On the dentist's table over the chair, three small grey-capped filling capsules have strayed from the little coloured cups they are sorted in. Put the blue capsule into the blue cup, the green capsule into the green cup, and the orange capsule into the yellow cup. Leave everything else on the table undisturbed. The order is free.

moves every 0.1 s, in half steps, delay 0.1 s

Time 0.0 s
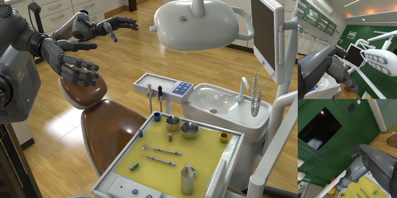C535 R461587425595525519515515402096t517487622i529606624m506607625r482607621e374606371 L469620556572521434431534436096t517513622i529394624m506393625r482393621e353659616

hold
Rm500498500
Rm500481499r501490501
Rm500456486r504458495
Ri500499500m500444464r505437468
Rm500457457r504447448
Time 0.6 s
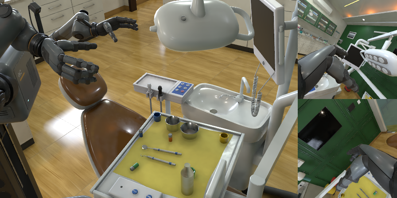C535 R461587425595525519515515402087t517487622i529606624m506575618r484580621e374606371 L469620556572521434431534436096t517513622i529394624m506393625r482393621e353659616

Rm500480468r501474453
hold
Rm500498493r500500492
Rm500500495r500500497
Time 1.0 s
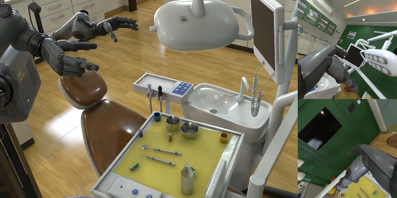C535 R461587425595525519515515402071t517487622i529605624m506544580r487540569e374606371 L469620556572521434431534436096t517513622i529394624m506393625r482393621e353659616

Rm500500496
Re508508499
Re514512498
Re516512498
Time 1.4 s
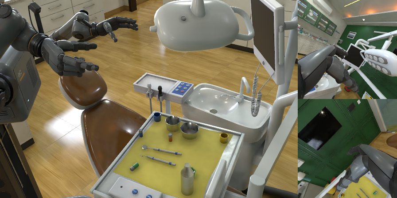C535 R461587425595525519515515402071t517487622i529605624m506544575r487540567e374607371 L469620556572521434431534436096t517513622i529394624m506393625r482393621e353659616

Re516512498
Re516512499
Re518514499
Re520516499
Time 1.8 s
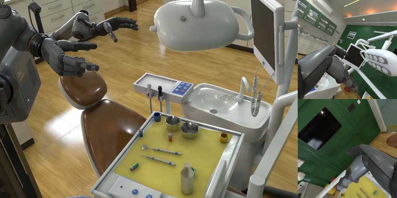C535 R461587425595525519515515402071t517487622i529605624m506544575r487540567e378610371 L469620556572521434431534436096t517513622i529394624m506393625r482393621e353659616

Re522516501
Re522518501
R500500500e526522500
Re533526501
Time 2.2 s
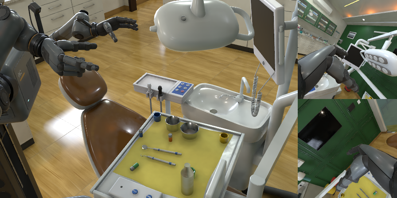C535 R461587425595525519515515402071t517487622i529605624m506544575r487540567e382613371 L469620556572521434431534436096t517513622i529394624m506393625r482393621e353659616

Re537526504
Re541532506
R500500502t500501500i500497501e544534507
R496506511498498502500t500506502i499488502e521508507
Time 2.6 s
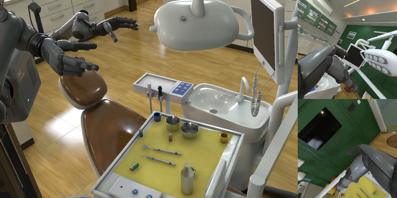C535 R461587425595525519515515402071t517487622i529605624m506544575r487540567e390620371 L469620556572521434431534436096t517513622i529394624m506393625r482393621e353659616

R489514522497498509500t500512502i498484502
R482526539496496513500t500514501i499487500
R480540556495494517500t500511500i499490499
R488542551495494517500t500509499i499490499
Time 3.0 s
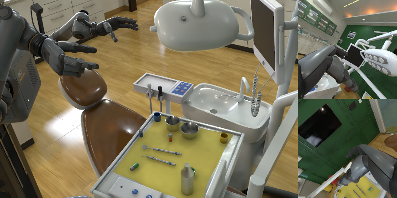C535 R459592432593532520517514402050t517500624i527589625m506544575r487540567e393616372 L469620555572521434431534436096t517513622i529394624m506393625r482393621e353659617

R495532535496494513500t500511500i499488500
R500526526497496509500t500513500i499487500
R499524522497496509500t500512500i499489500e481454511
R499522520497496509500t500510500i500495500
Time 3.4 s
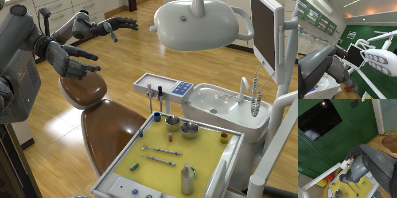C535 R458600439589541521518512402030t517513624i526575625m506544575r487540567e387603374 L469620556572521434431534436096t517513622i529394624m506393625r482393621e353659617

R502526524498496511500t500507500i500496500
R508546537497496517500t500498500e588524517
R516568552493492521500t500507499i499487498m500500498r500501498e586506529
R523580555490492524500t500502500i500499500m500499500r500501500e572492531
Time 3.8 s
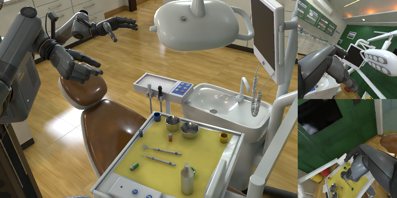C535 R457606445584548523520511403020t517520624i526570625m506544575r487540567e397603377 L469620556572521434431534436096t517513622i529394624m506393625r482393621e353659616

R522584551490492526500t500508499i499495499m500500499r500500499e564496534
R523586545492492526500t500501500i501506501m500500501r500500501e560510531
R527588540492490524500e557524529
R530590534492490524500
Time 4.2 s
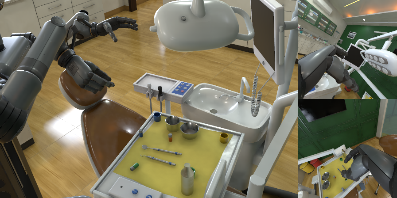C535 R463627457571566524525508403014t517524623i525566624m506544574r487540566e412603384 L469620556572521434431534435096t517513622i529394624m506393625r482393621e353660617

R531592530492492526500
R530592526492492526500
R530592524492492524500
R529592520492492524500
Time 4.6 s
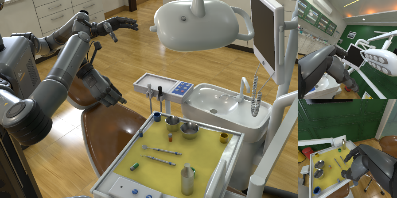C535 R469648464555580523530507405016t517524623i526569625m506544575r487541567e423611391 L470620556572522434431534436096t517513622i529394624m506393625r482393621e353659617

R529592516494492523500
R526586510493492521500e519524519
R523576506493492519500e514518514
R517556503496494515500e510518511
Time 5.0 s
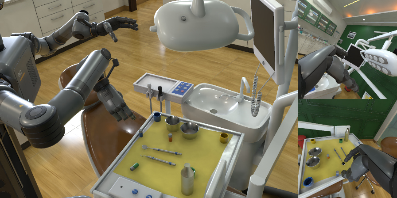C535 R475668467540590520534506406016t517524623i526569625m506544575r487541567e429619396 L469620556572522434431534436096t517513622i529394624m506393625r482393621e353659616

R511540502498496511500e505516505
R506524501e505510505
R502514500498500502500
R502508500
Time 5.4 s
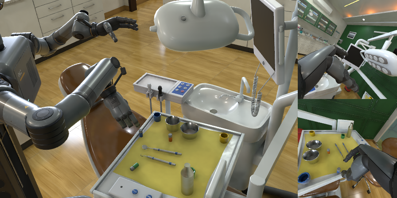C535 R477676468533592519536507407016t517524623i526569625m506544575r487541567e431622398 L469620556572521434431534436096t517513622i529394624m506393625r482393621e353659616

R502504500
hold
hold
hold
R513510506
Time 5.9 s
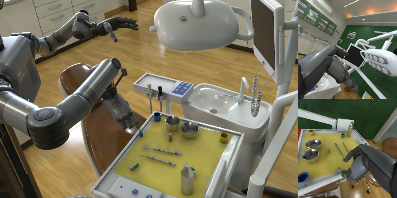C535 R477677468533593519536506407016t517524623i526569625m506544575r487541567e431623398 L469620556572521434431534436096t517513622i529394624m506393625r482393621e353659616

R526524512500498500500t500502500i500498500
R522540511t500505500i500496500
R511548506i500496500
R502540502t500504500i500495500
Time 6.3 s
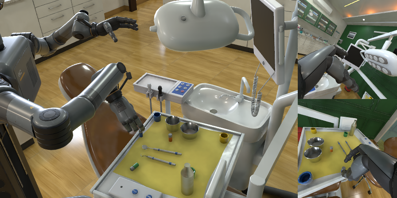C535 R481684470532593519537506407012t517526623i525566625m506544575r487541567e433625401 L469620556572521434431534436096t517513622i529394624m506393625r482393621e353659616

R500524498t500503500i500495500
R498512500t500503500i500495500
Rt500503500i500495500
Rt500503500i500495500
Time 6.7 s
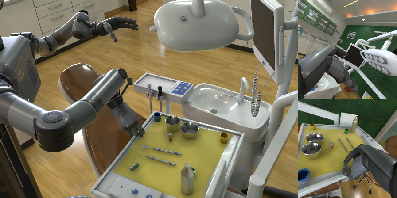C535 R481688470532593519537507407006t517530623i525561625m506544575r487541567e433628401 L469620556572521434431534436096t517513622i529394624m506393625r482393621e353659616

Rt500503500i500495500
Rt500499500i500498500
Rt500504499i499496498m500500499r500500499
Rt501509497i500492496m500500497r500500497
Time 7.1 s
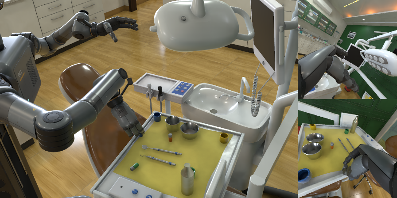C535 R482688470532593519537507407004t517531624i524558625m506544575r487541567e433628401 L469620556572521434431534436096t517513622i529394624m506393625r482393621e353659616

Rt501512497i499490496
R500496500m500500497r500500497
R500478500m500500497r500500497
R500456500i499490496m500500497r500500497
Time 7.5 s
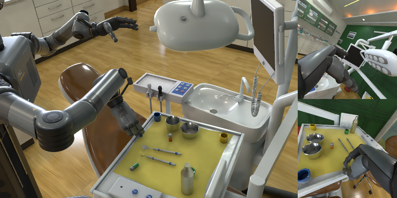C535 R482688470532593519537507407001t516533623i524557625m506544571r487541563e433628401 L469620556572521434431534436096t517513622i529394624m506393625r482393621e353659616

R501432504t503510497i499489496m500500497r500500497
R505414507m500500497r500500497
R508404513e503440508
R513400516m500500497r500501497e502418514
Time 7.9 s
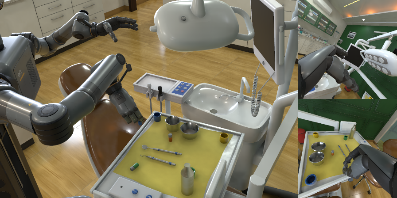C535 R482672471532593519537507407001t516533623i524557625m506544568r487541560e433622401 L469620556572521434431534436096t517513622i529394624m506393625r482393621e353659616

R516400522e501416522
R521404529e501418530
R531416544m500501498r500501499e509432547
R539438555502500500500e514444561
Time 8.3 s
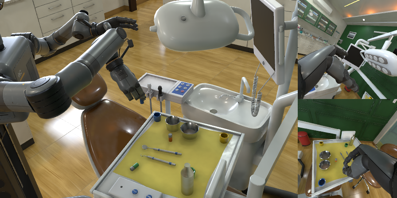C535 R486650477532593519537506407001t516533623i524557625m506544565r487542557e434604407 L469620556572521434431534435096t517513622i529394624m506393625r482393621e353659616

R542494558e522478561
R539548553500500500500
R531584540
R520596525
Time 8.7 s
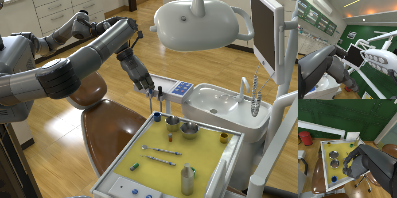C535 R494652489531593519537507407001t516533623i524557625m506545564r486542557e438599420 L469620556572521434431534435096t517513622i529394624m506393625r482393621e353659616

R510592515
R505580507
R501558504
R500540502
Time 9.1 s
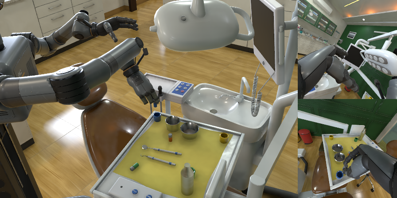C535 R497671492532593520537507407001t516533623i524557625m506545564r486542557e442608426 L469620556572521434431534436096t517513622i529394624m506393625r482393621e353659616

R500524502
R500514500
R500508500
R500506500
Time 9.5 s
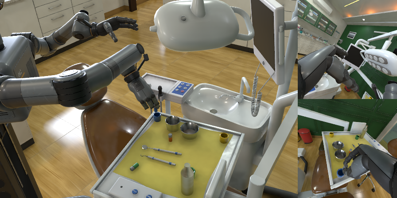C535 R497676493532593520537507407001t516533623i524557625m506545564r486542557e443611426 L469620556572521434431534436096t517513622i529394624m506393625r482393621e353659616

hold
hold
hold
R501506508
R504514515498500498500
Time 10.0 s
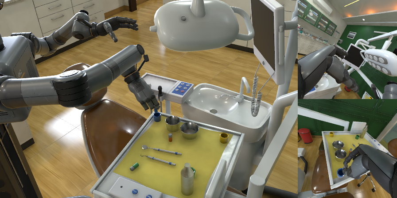C535 R497677493532593520537507407001t516533623i524557625m506545564r486542557e443611427 L469620556572521434431534436096t517513622i529394624m506393625r482393621e353659616

R504520514
R503520506
R500520502t504510497
R500518500t503508498i499492497
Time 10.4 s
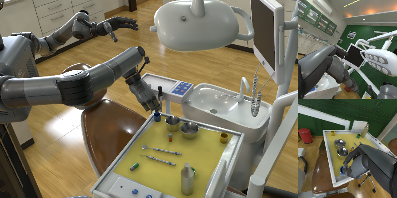C535 R498680495532593519537506407001t516533623i524557625m506545564r486542557e444613430 L469620556572521434431534435096t517513622i529394624m506393625r482393621e353659616

R500518498t501503499i500497499
R500518500t499500500i500501500
Rt499499500i500501500
R498504500t499498500i500502500
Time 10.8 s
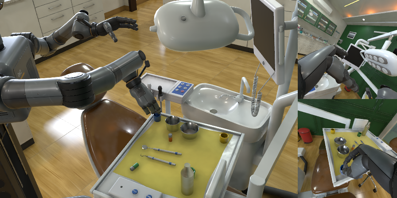C535 R498685495532593519537506407003t516532623i524558625m506545564r486542557e445615431 L469620556572521434431534436096t517513622i529394624m506393625r482393621e353659616

Rt500497500i500502500
R500500498t501494500i501507500m500500502r500499502
Rt501493500i501509500m500499505r500499505
Rm500498507r500498506
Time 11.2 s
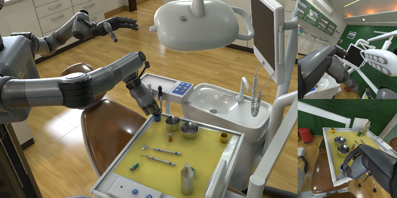C535 R498685495532593519537506407008t516529623i525561625m506545564r487542557e445615431 L469620556572521434431534436096t517513622i529394624m506393625r482393621e353659616

Rm500499507r500499506
Ri500502500m500500506r500499505
R498494500r500500504
R498476498
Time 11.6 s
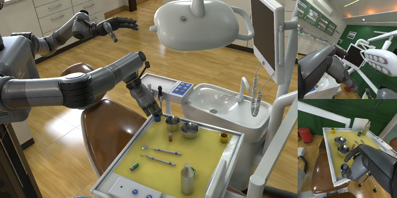C535 R498685495532593519537506407016t517524623i525569625m506543572r487540564e445615431 L469620556572521434431534436096t517513622i529394624m506393625r482393621e353659616

R500460490501500496500m500500501
R507454465507500491500m500500501
R510458436510500488500
R515476413510500486500
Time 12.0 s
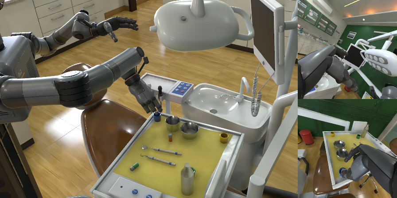C535 R498678492536591521537507407016t517523623i526569625m506544574r487540566e443611426 L469620556572521434431534435096t517513622i529394624m506393625r482393621e353659616

R515494404510500486500
R514508411510500488500
R511516429509500491500
R509518452505502493500
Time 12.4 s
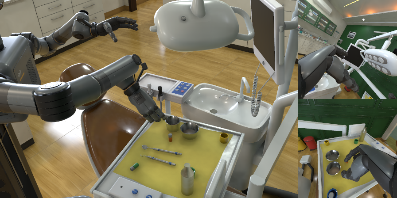C535 R502675473544585528538511408016t517523623i526569625m506544575r487540567e435609407 L469620555572521434431534436096t517513622i529394624m506393625r482393621e353659616

R505514469503502493500
R503510481
R502508489
R501506494500500500500
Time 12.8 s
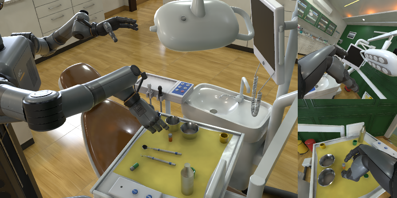C535 R504678465548582531538512408016t517523623i526569625m506544575r487540567e431610400 L469620556572521434431534436096t517513622i529394624m506393625r482393621e353659616

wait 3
R500500500
hold
hold
R515508494
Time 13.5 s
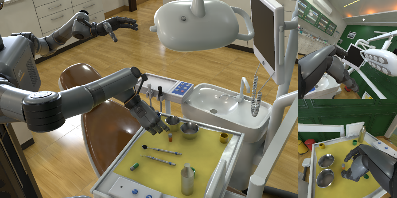C535 R504679464548582531538512408016t517523623i526569625m506544575r487540567e431611400 L469620556572521434431534436096t517513622i529394624m506393625r482393621e353659616

R530516487t500502500i500498500
R528530487t500504500i499495500
R517542491
R505538495t500503500i499495500
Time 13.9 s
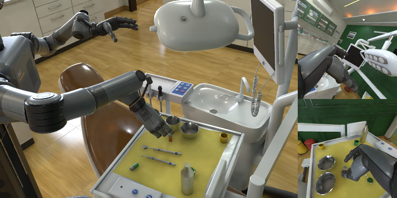C535 R509683462548582531538512408014t517525623i525567625m506544575r487540567e432613401 L469620556572521434431534436096t517513622i529394624m506393625r482393621e353659616

R500524500t500503500i499495500
R498510500i499495500
Rt500503500i499495500
R500500500t500503500i499495500
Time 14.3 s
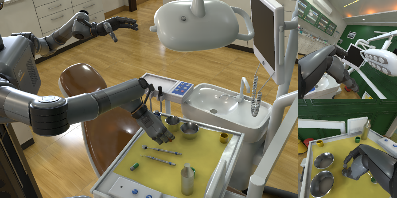C535 R510689462548582531538512408007t517528623i525561625m506544575r487540567e433615402 L469620556572521434431534436096t517513622i529394624m506393625r482393621e353659616

Rt500503500i499495500
Rt500499500i500497499
Rt501503499i500495498m500500499
Rt501509498i499492497m500500497r500500497
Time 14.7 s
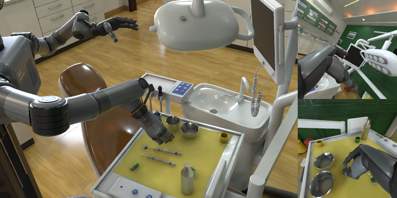C535 R510689462548582531538512408004t517530623i524557625m506544575r487540567e433615402 L469620556572521434431534436096t517513622i529394624m506393625r482393621e353659616

Rt501513497i499490496
R500496500m500500497r500500497
R504480499t502512497i499489496m500500497r500500497
R510460498m500500497r500500497
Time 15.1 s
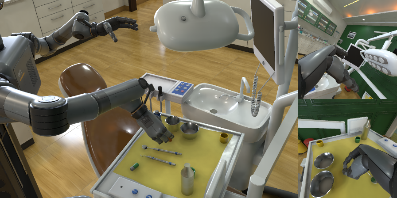C535 R510688462548582531538512408002t516531623i524556625m506544572r487540564e433615402 L469620556572521434431534436096t517513622i529394624m506393625r482393621e353659616

R536448496m500500497
R564444492i499489496m500500497r500500497
R584450491
R594458491m500500497r500501497
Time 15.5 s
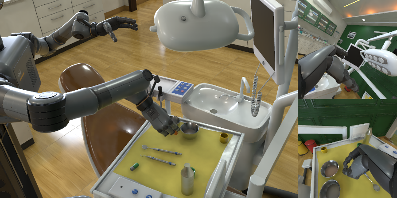C535 R517678461548582530538512408001t516532623i524556625m506544568r487541561e433612403 L469620556572521434431534436096t517513622i529394624m506393625r482393621e353659616

R600468490
R599480488
R593494489502500498500m500501498r500501499
R582508491
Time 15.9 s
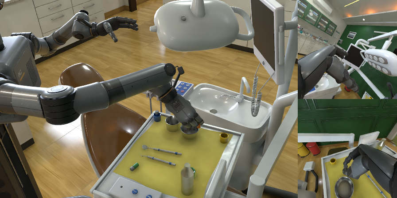C535 R539671459548582531538512408001t516532623i524556625m506544565r487541558e439614412 L469620556572522434431534435096t517513622i529394624m506393625r482393621e353659616

R558518493
R536520496
R518516497
R508512499
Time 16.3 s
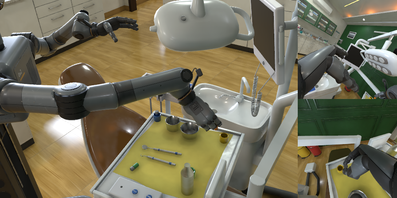C535 R552674458548582531538513408002t516532623i524556625m506545564r487542557e443619423 L470620556572522434431534435096t517513622i529394624m506393625r482393621e353659616

R504508497
R502506500
hold
hold
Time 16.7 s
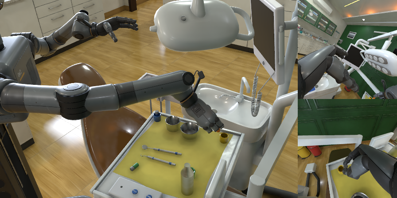C535 R554676458548582531538513408002t516532623i524556625m506545564r487542557e444620424 L469620556572521434431534436096t517513622i529394624m506393625r482393621e353659616

R500500500
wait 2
R516502501
R533506503
R529516504498498498500t504511497r500501499
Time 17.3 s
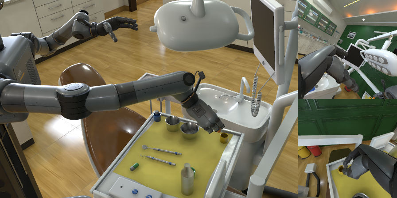C535 R555676458548582531538513408002t516532623i524556625m506545564r487542557e444621426 L469620555572521434431534436096t517513622i529394624m506393625r482393621e353659616

R519522503
R508524501
R502522498t502508498i499492497
R500522498t501503499i500497499
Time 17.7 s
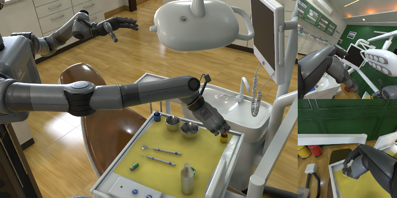C535 R560681459548582531539512409002t517532623i524556625m506545564r486543556e445625434 L469620556572521434431534435096t517513622i529394624m506393625r482393621e353659616

R500522500t499500500i500501500
R500514502t500499500i500501500
R500504500t500498500i500502500
Rt500497500i500502500
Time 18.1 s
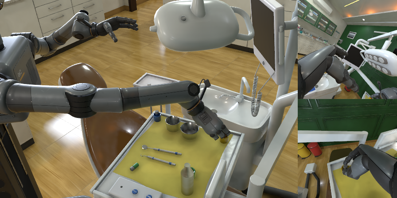C535 R560685459549582531539512409004t516531623i524558625m506545564r486543556e445627435 L469620556572521434431534436096t517513622i529394624m506393625r482393621e353659616

Rt500494500i501507500m500500502r500499502
Rt500492500i501511500m500499505r500498506
Rt501495500m500500506r500497506
Rt501498500m500500506r500498507
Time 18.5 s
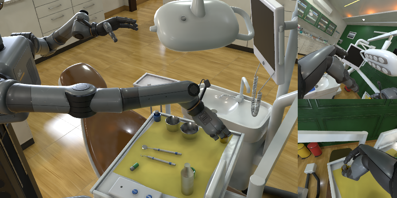C535 R560685458549582531539512409012t516525623i525564625m506544566r487542558e445627435 L469620556572521434431534436096t517513622i529394624m506393625r482393621e353659616

Rm500500506r500499505
R500490500r500500504
R498474498m500500503
R481462495498498502500
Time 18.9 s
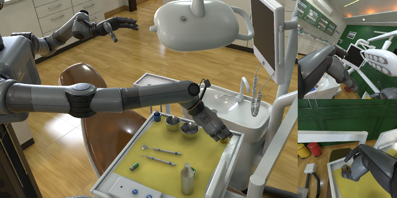C535 R560685458549582531539512408017t517523623i526569625m506544573r487540566e445627435 L469620556572521434431534436096t517513622i529394624m506393625r482393621e353659616

R451464483495494505500m500500501
R425472473493494507500
R410484466493494509500
R404492467493492509500
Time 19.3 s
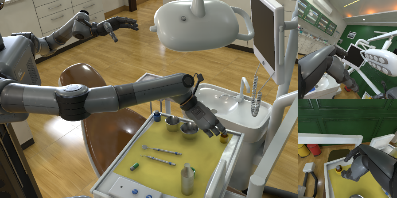C535 R551677455546584529541509409017t517523623i526569625m506544575r487540566e442619420 L470620556572521434431534436096t517513622i529394624m506393625r482393621e353659616

R402498469494492511500
R402502469494492511500
R402504469494494511500
R402508467494494511500
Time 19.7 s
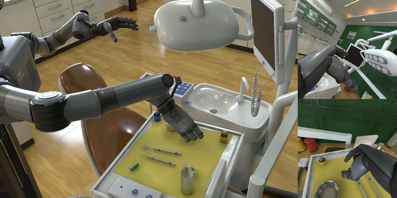C535 R529676448539588527546507411017t517523623i526569625m506544575r487540566e432613401 L469620556572521434431534436096t517513622i529394624m506393625r482393621e353659616

R404510467494492511500
R404510469494492511500e444476452
R404512469493492509500
R404514469493494509500
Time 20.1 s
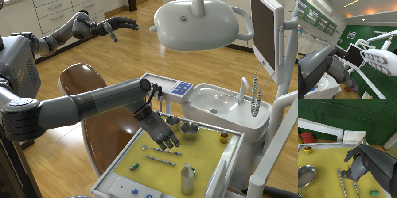C535 R508677440532591525550506413017t517523623i526569625m506544575r487540566e420608389 L469620555572521434431534436096t517513622i529394624m506393625r482393621e353659616

R402514469492494511500
R408516470494494511500
R419518472495494509500
R434516478495494507500
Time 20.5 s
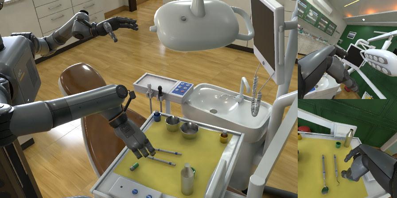C535 R487680433526594521553504416017t517523623i526569625m506544575r487540566e407605381 L469620556572521434431534436096t517513622i529394624m506393625r482393621e353659616

R453512485495496505500
R470510493497498505500
R483508495
R489504496
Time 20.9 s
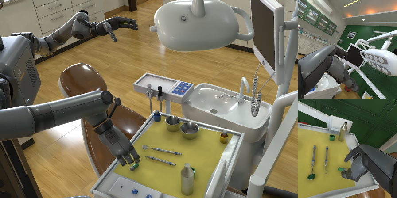C535 R476683429522596518556503417017t517523623i526569625m506544575r487540566e399604377 L469620556572521434431534436096t517513622i529394624m506393625r482393621e353659616

R493502497
hold
hold
hold
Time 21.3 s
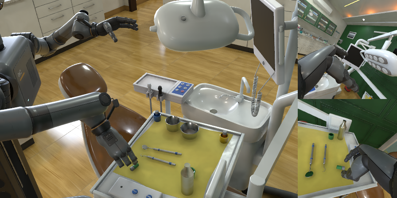C535 R474684429521596518556504417017t517523623i526569625m506544575r487540566e398604377 L469620556572521434431534436096t517513622i529394624m506393625r482393621e353659616

hold
R503512495
R508526489t500502500i500497500
R507536491500500502500t500505500i500494500
R503538495
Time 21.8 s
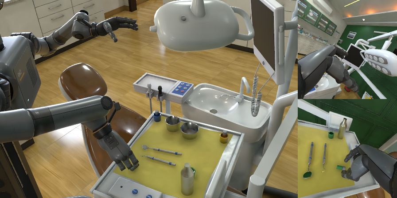C535 R476688427521596518556504417016t517524623i525568625m506544575r487540566e399605377 L469620556572521434431534436096t517513622i529394624m506393625r482393621e353659616

R500530500t500504500i500494500
R498518500t500503500i500494500
R498508500t500503500i500494500
Rt500504500i500494500
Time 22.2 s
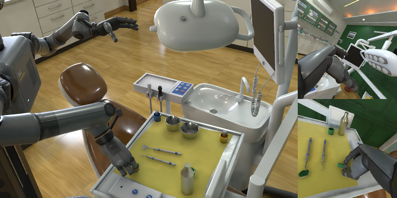C535 R476693427520596519556504417007t517529623i525561625m506544575r487540566e401607377 L469620556572521434431534436096t517513622i529394624m506393625r482393621e353659616

Rt500504500i499493499
Rt500504500i500493499
Rt500501500i500496499
Rt500506498i499492497m500500499r500500499
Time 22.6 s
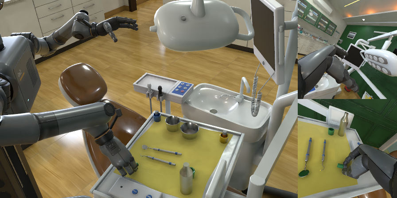C535 R476693427521596519556504417003t517531624i524557626m506544575r487540566e401607377 L469620556572521434431534436096t517513622i529394624m506393625r482393621e353659616

Rt501511497i499487495m500500497r500500497
Rt501513496i499485494
R500500498i499486495m500500497r500500497
R504484499494496503500m500500497r500500497
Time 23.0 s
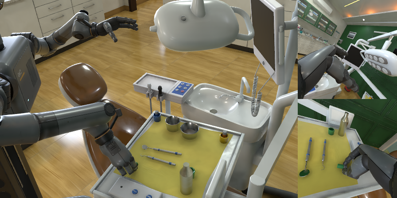C535 R476693427520596519556504417001t516532623i524555625m506544572r487540564e402607377 L469620556572521434431534436096t517513622i529394624m506393625r482393621e353659616

R510468500488492504500m500500497
R524466500479488505500t502509498i499490496m500500497r500500497
R536472496471484509500t502506499i499494498m500500497r500500497e538492520
R544478497469482511500m500500497r500501498
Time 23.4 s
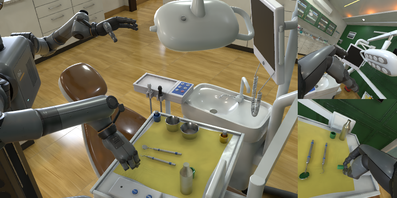C535 R479688427516598508562497421001t515532623i524555625m506544568r487540560e403606378 L469620555572521434431534436096t517513622i529394624m506393625r482393621e353659616

R546480497469482511500
R544482495467484511500r500501500
R544482495467484509500
R544484495469482509500
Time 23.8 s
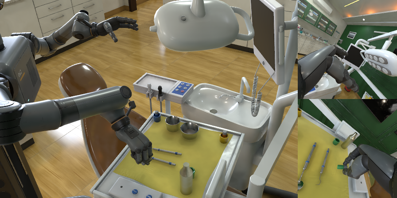C535 R489683425508599486572484432002t515531624i524555625m506544566r487541559e413606384 L469620556572522434431534435096t517513622i529394624m506393625r482393621e353659616

R544486495469482509500
R544486495469482509500i499492497
R544488495469482511500
R546488495469482509500
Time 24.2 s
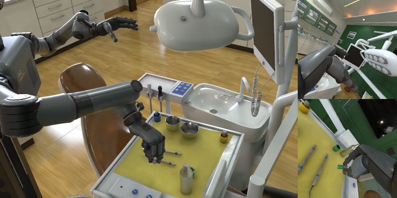C535 R497680424505594466581476446002t515531624i524555625m506544566r487541559e421606390 L469620556572521434431534436096t517513622i529394624m506393625r482393621e353659616

R544488497469482509500
R542490495469482509500t503509498
R544490495469482509500t503510498i499491497m500500499r500501499
R546490495467482509500t503511497i499490496m500501498r500501498
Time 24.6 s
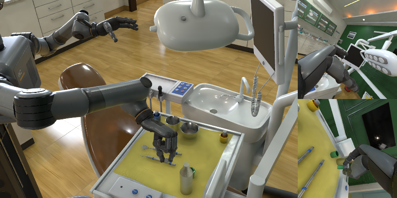C535 R508677422504582443590472466002t515531624i524555625m506544566r487541559e428606397 L469620556572521434431534436096t517513622i529394624m506393625r482393621e353659616

R544494495467482509500t502509497
R544496495469482509500t503510497
R543498493469482511500t503512497i499488495m500500499
R540500494473484508500t503513497i499488495
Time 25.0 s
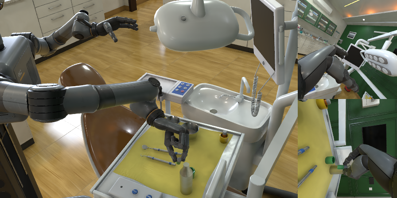C535 R519676420507566425595473485002t514531623i524555625m506545564r486542557e433607404 L469620556572521434431534435096t517513622i529394624m506393625r482393621e353659616

R534502495477486508500
R524504498483490505500t503511497i499490496r500501499
R514506498490494502500t503507498i499493497
R508504499496496501500t504506499i500494498m500500501r500500501
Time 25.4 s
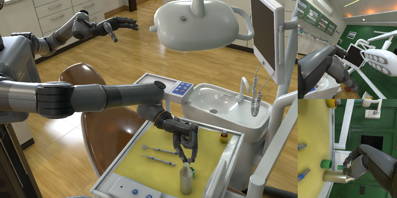C535 R525676419511554416597476498001t514532623i524555625m506545563r486543557e437609410 L469620556572521434431534436096t517513622i529394624m506393625r482393621e353659616

R504504499m500500502r500499502
hold
Rt502507499m500499502
hold
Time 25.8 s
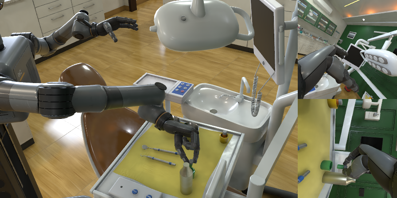C535 R526677419512553416597477500003t516531624i524555625m506545565r487542558e437609410 L469620556572521434431534436096t517513622i529394624m506393625r482393621e353659616

hold
R500512502
R501524504
R500528502
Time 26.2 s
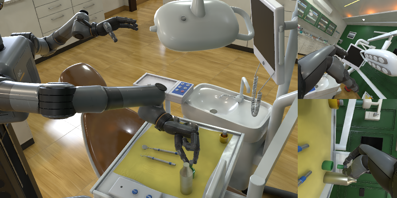C535 R526678419512553416597477499002t515531624i524555625m506544566r487542558e437610411 L469620556572521434431534436096t517513622i529394624m506393625r482393621e353659616

R500526502t501505498i500495498r500500501
R498524502t500502500i500498500r500500501
R498522500t500499500i500501500r500500499
R498514500t500499500i500501500r500500499
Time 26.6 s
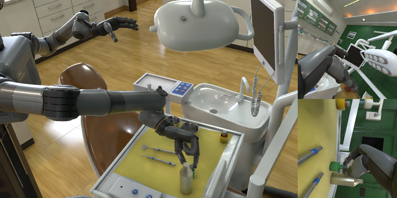C535 R526684420512553416597477499003t515531624i524556626m506544566r487542559e439613412 L469620556572521434431534436096t517513622i529394624m506393625r482393621e353659616

Rt500498500i500502500
Rt500498500i500503500
Rt501495500i501507500m500500501r500500502
Rt501491499i501512499m500500505r500499505
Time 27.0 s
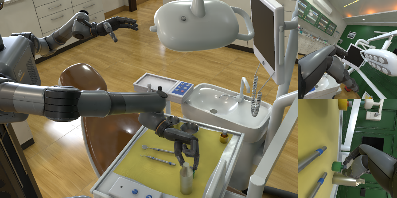C535 R526685420512553416597477499006t515528624i524558626m506544566r487542558e439614413 L469620556572521434431534436096t517513622i529394624m506393625r482393621e353659616

Rt502494499m500500506r500498506
Rt501498500m500500506r500499505
Rt501501500i500502500m500500504r500499504
hold
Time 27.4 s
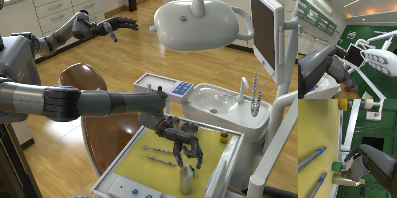C535 R526685420512553416597477499018t516522624i526569625m506544573r487541564e439614413 L469620556572521434431534436096t517513622i529394624m506393625r482393621e353659616

R500496500
R500482500m500500501
R494464501t500497500i500503500
R476450502t500491500i501509500
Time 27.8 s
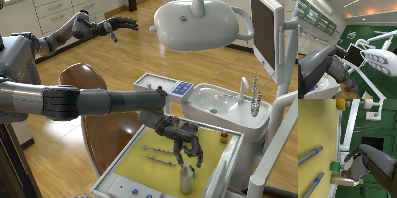C535 R526683420512553416597477500017t517523623i526569625m506544574r487540566e439613412 L469620556572521434431534436096t517513622i529394624m506393625r482393621e353659616

R456440505t500486500i501514500
R442434507t500482500i502517500
R437434510t500481500i502518500
R437440510t500483500i502518500
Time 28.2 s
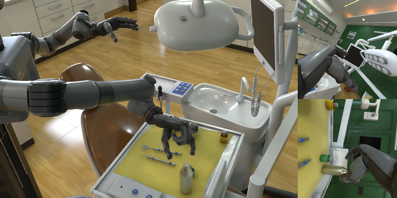C535 R516669421513553416597476500040t517508624i527586625m506544575r487540566e433604406 L469620556572521434431534436096t517513622i529394624m506393625r482393621e353659616

R443448509t500484498i501514499
R457460507t500488498i501510499
R470472505
R486486502i500503499
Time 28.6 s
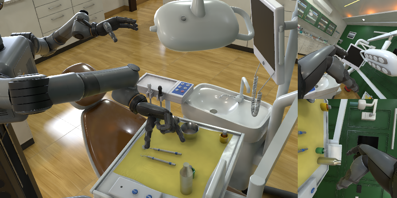C535 R505659423513553416597476500068t517489622i529603624m506544575r487540566e427597400 L469620556572521434431534436096t517513622i529394624m506393625r482393621e353659616

hold
hold
R500500500500502500500
hold
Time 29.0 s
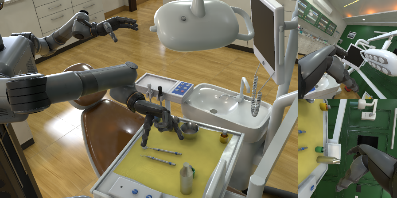C535 R504658423513553416597476500071t517487622i529605624m506544575r487540566e426596400 L469620556572521434431534436096t517513622i529394624m506393625r482393621e353659616

hold
hold
hold
hold
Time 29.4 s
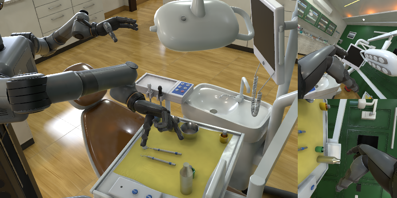C535 R504658423512553416597476499071t517487622i529605623m506544575r487540566e426596400 L469620556572521434431534436096t517513622i529394624m506393625r482393621e353659616

hold
hold
hold
hold
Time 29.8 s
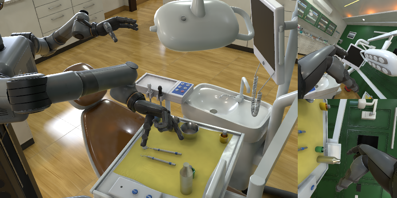C535 R504658423512553416597476499071t517487622i529605623m506544575r487540566e426596400 L469620556572521434431534436096t517513622i529394624m506393625r482393621e353659616

done
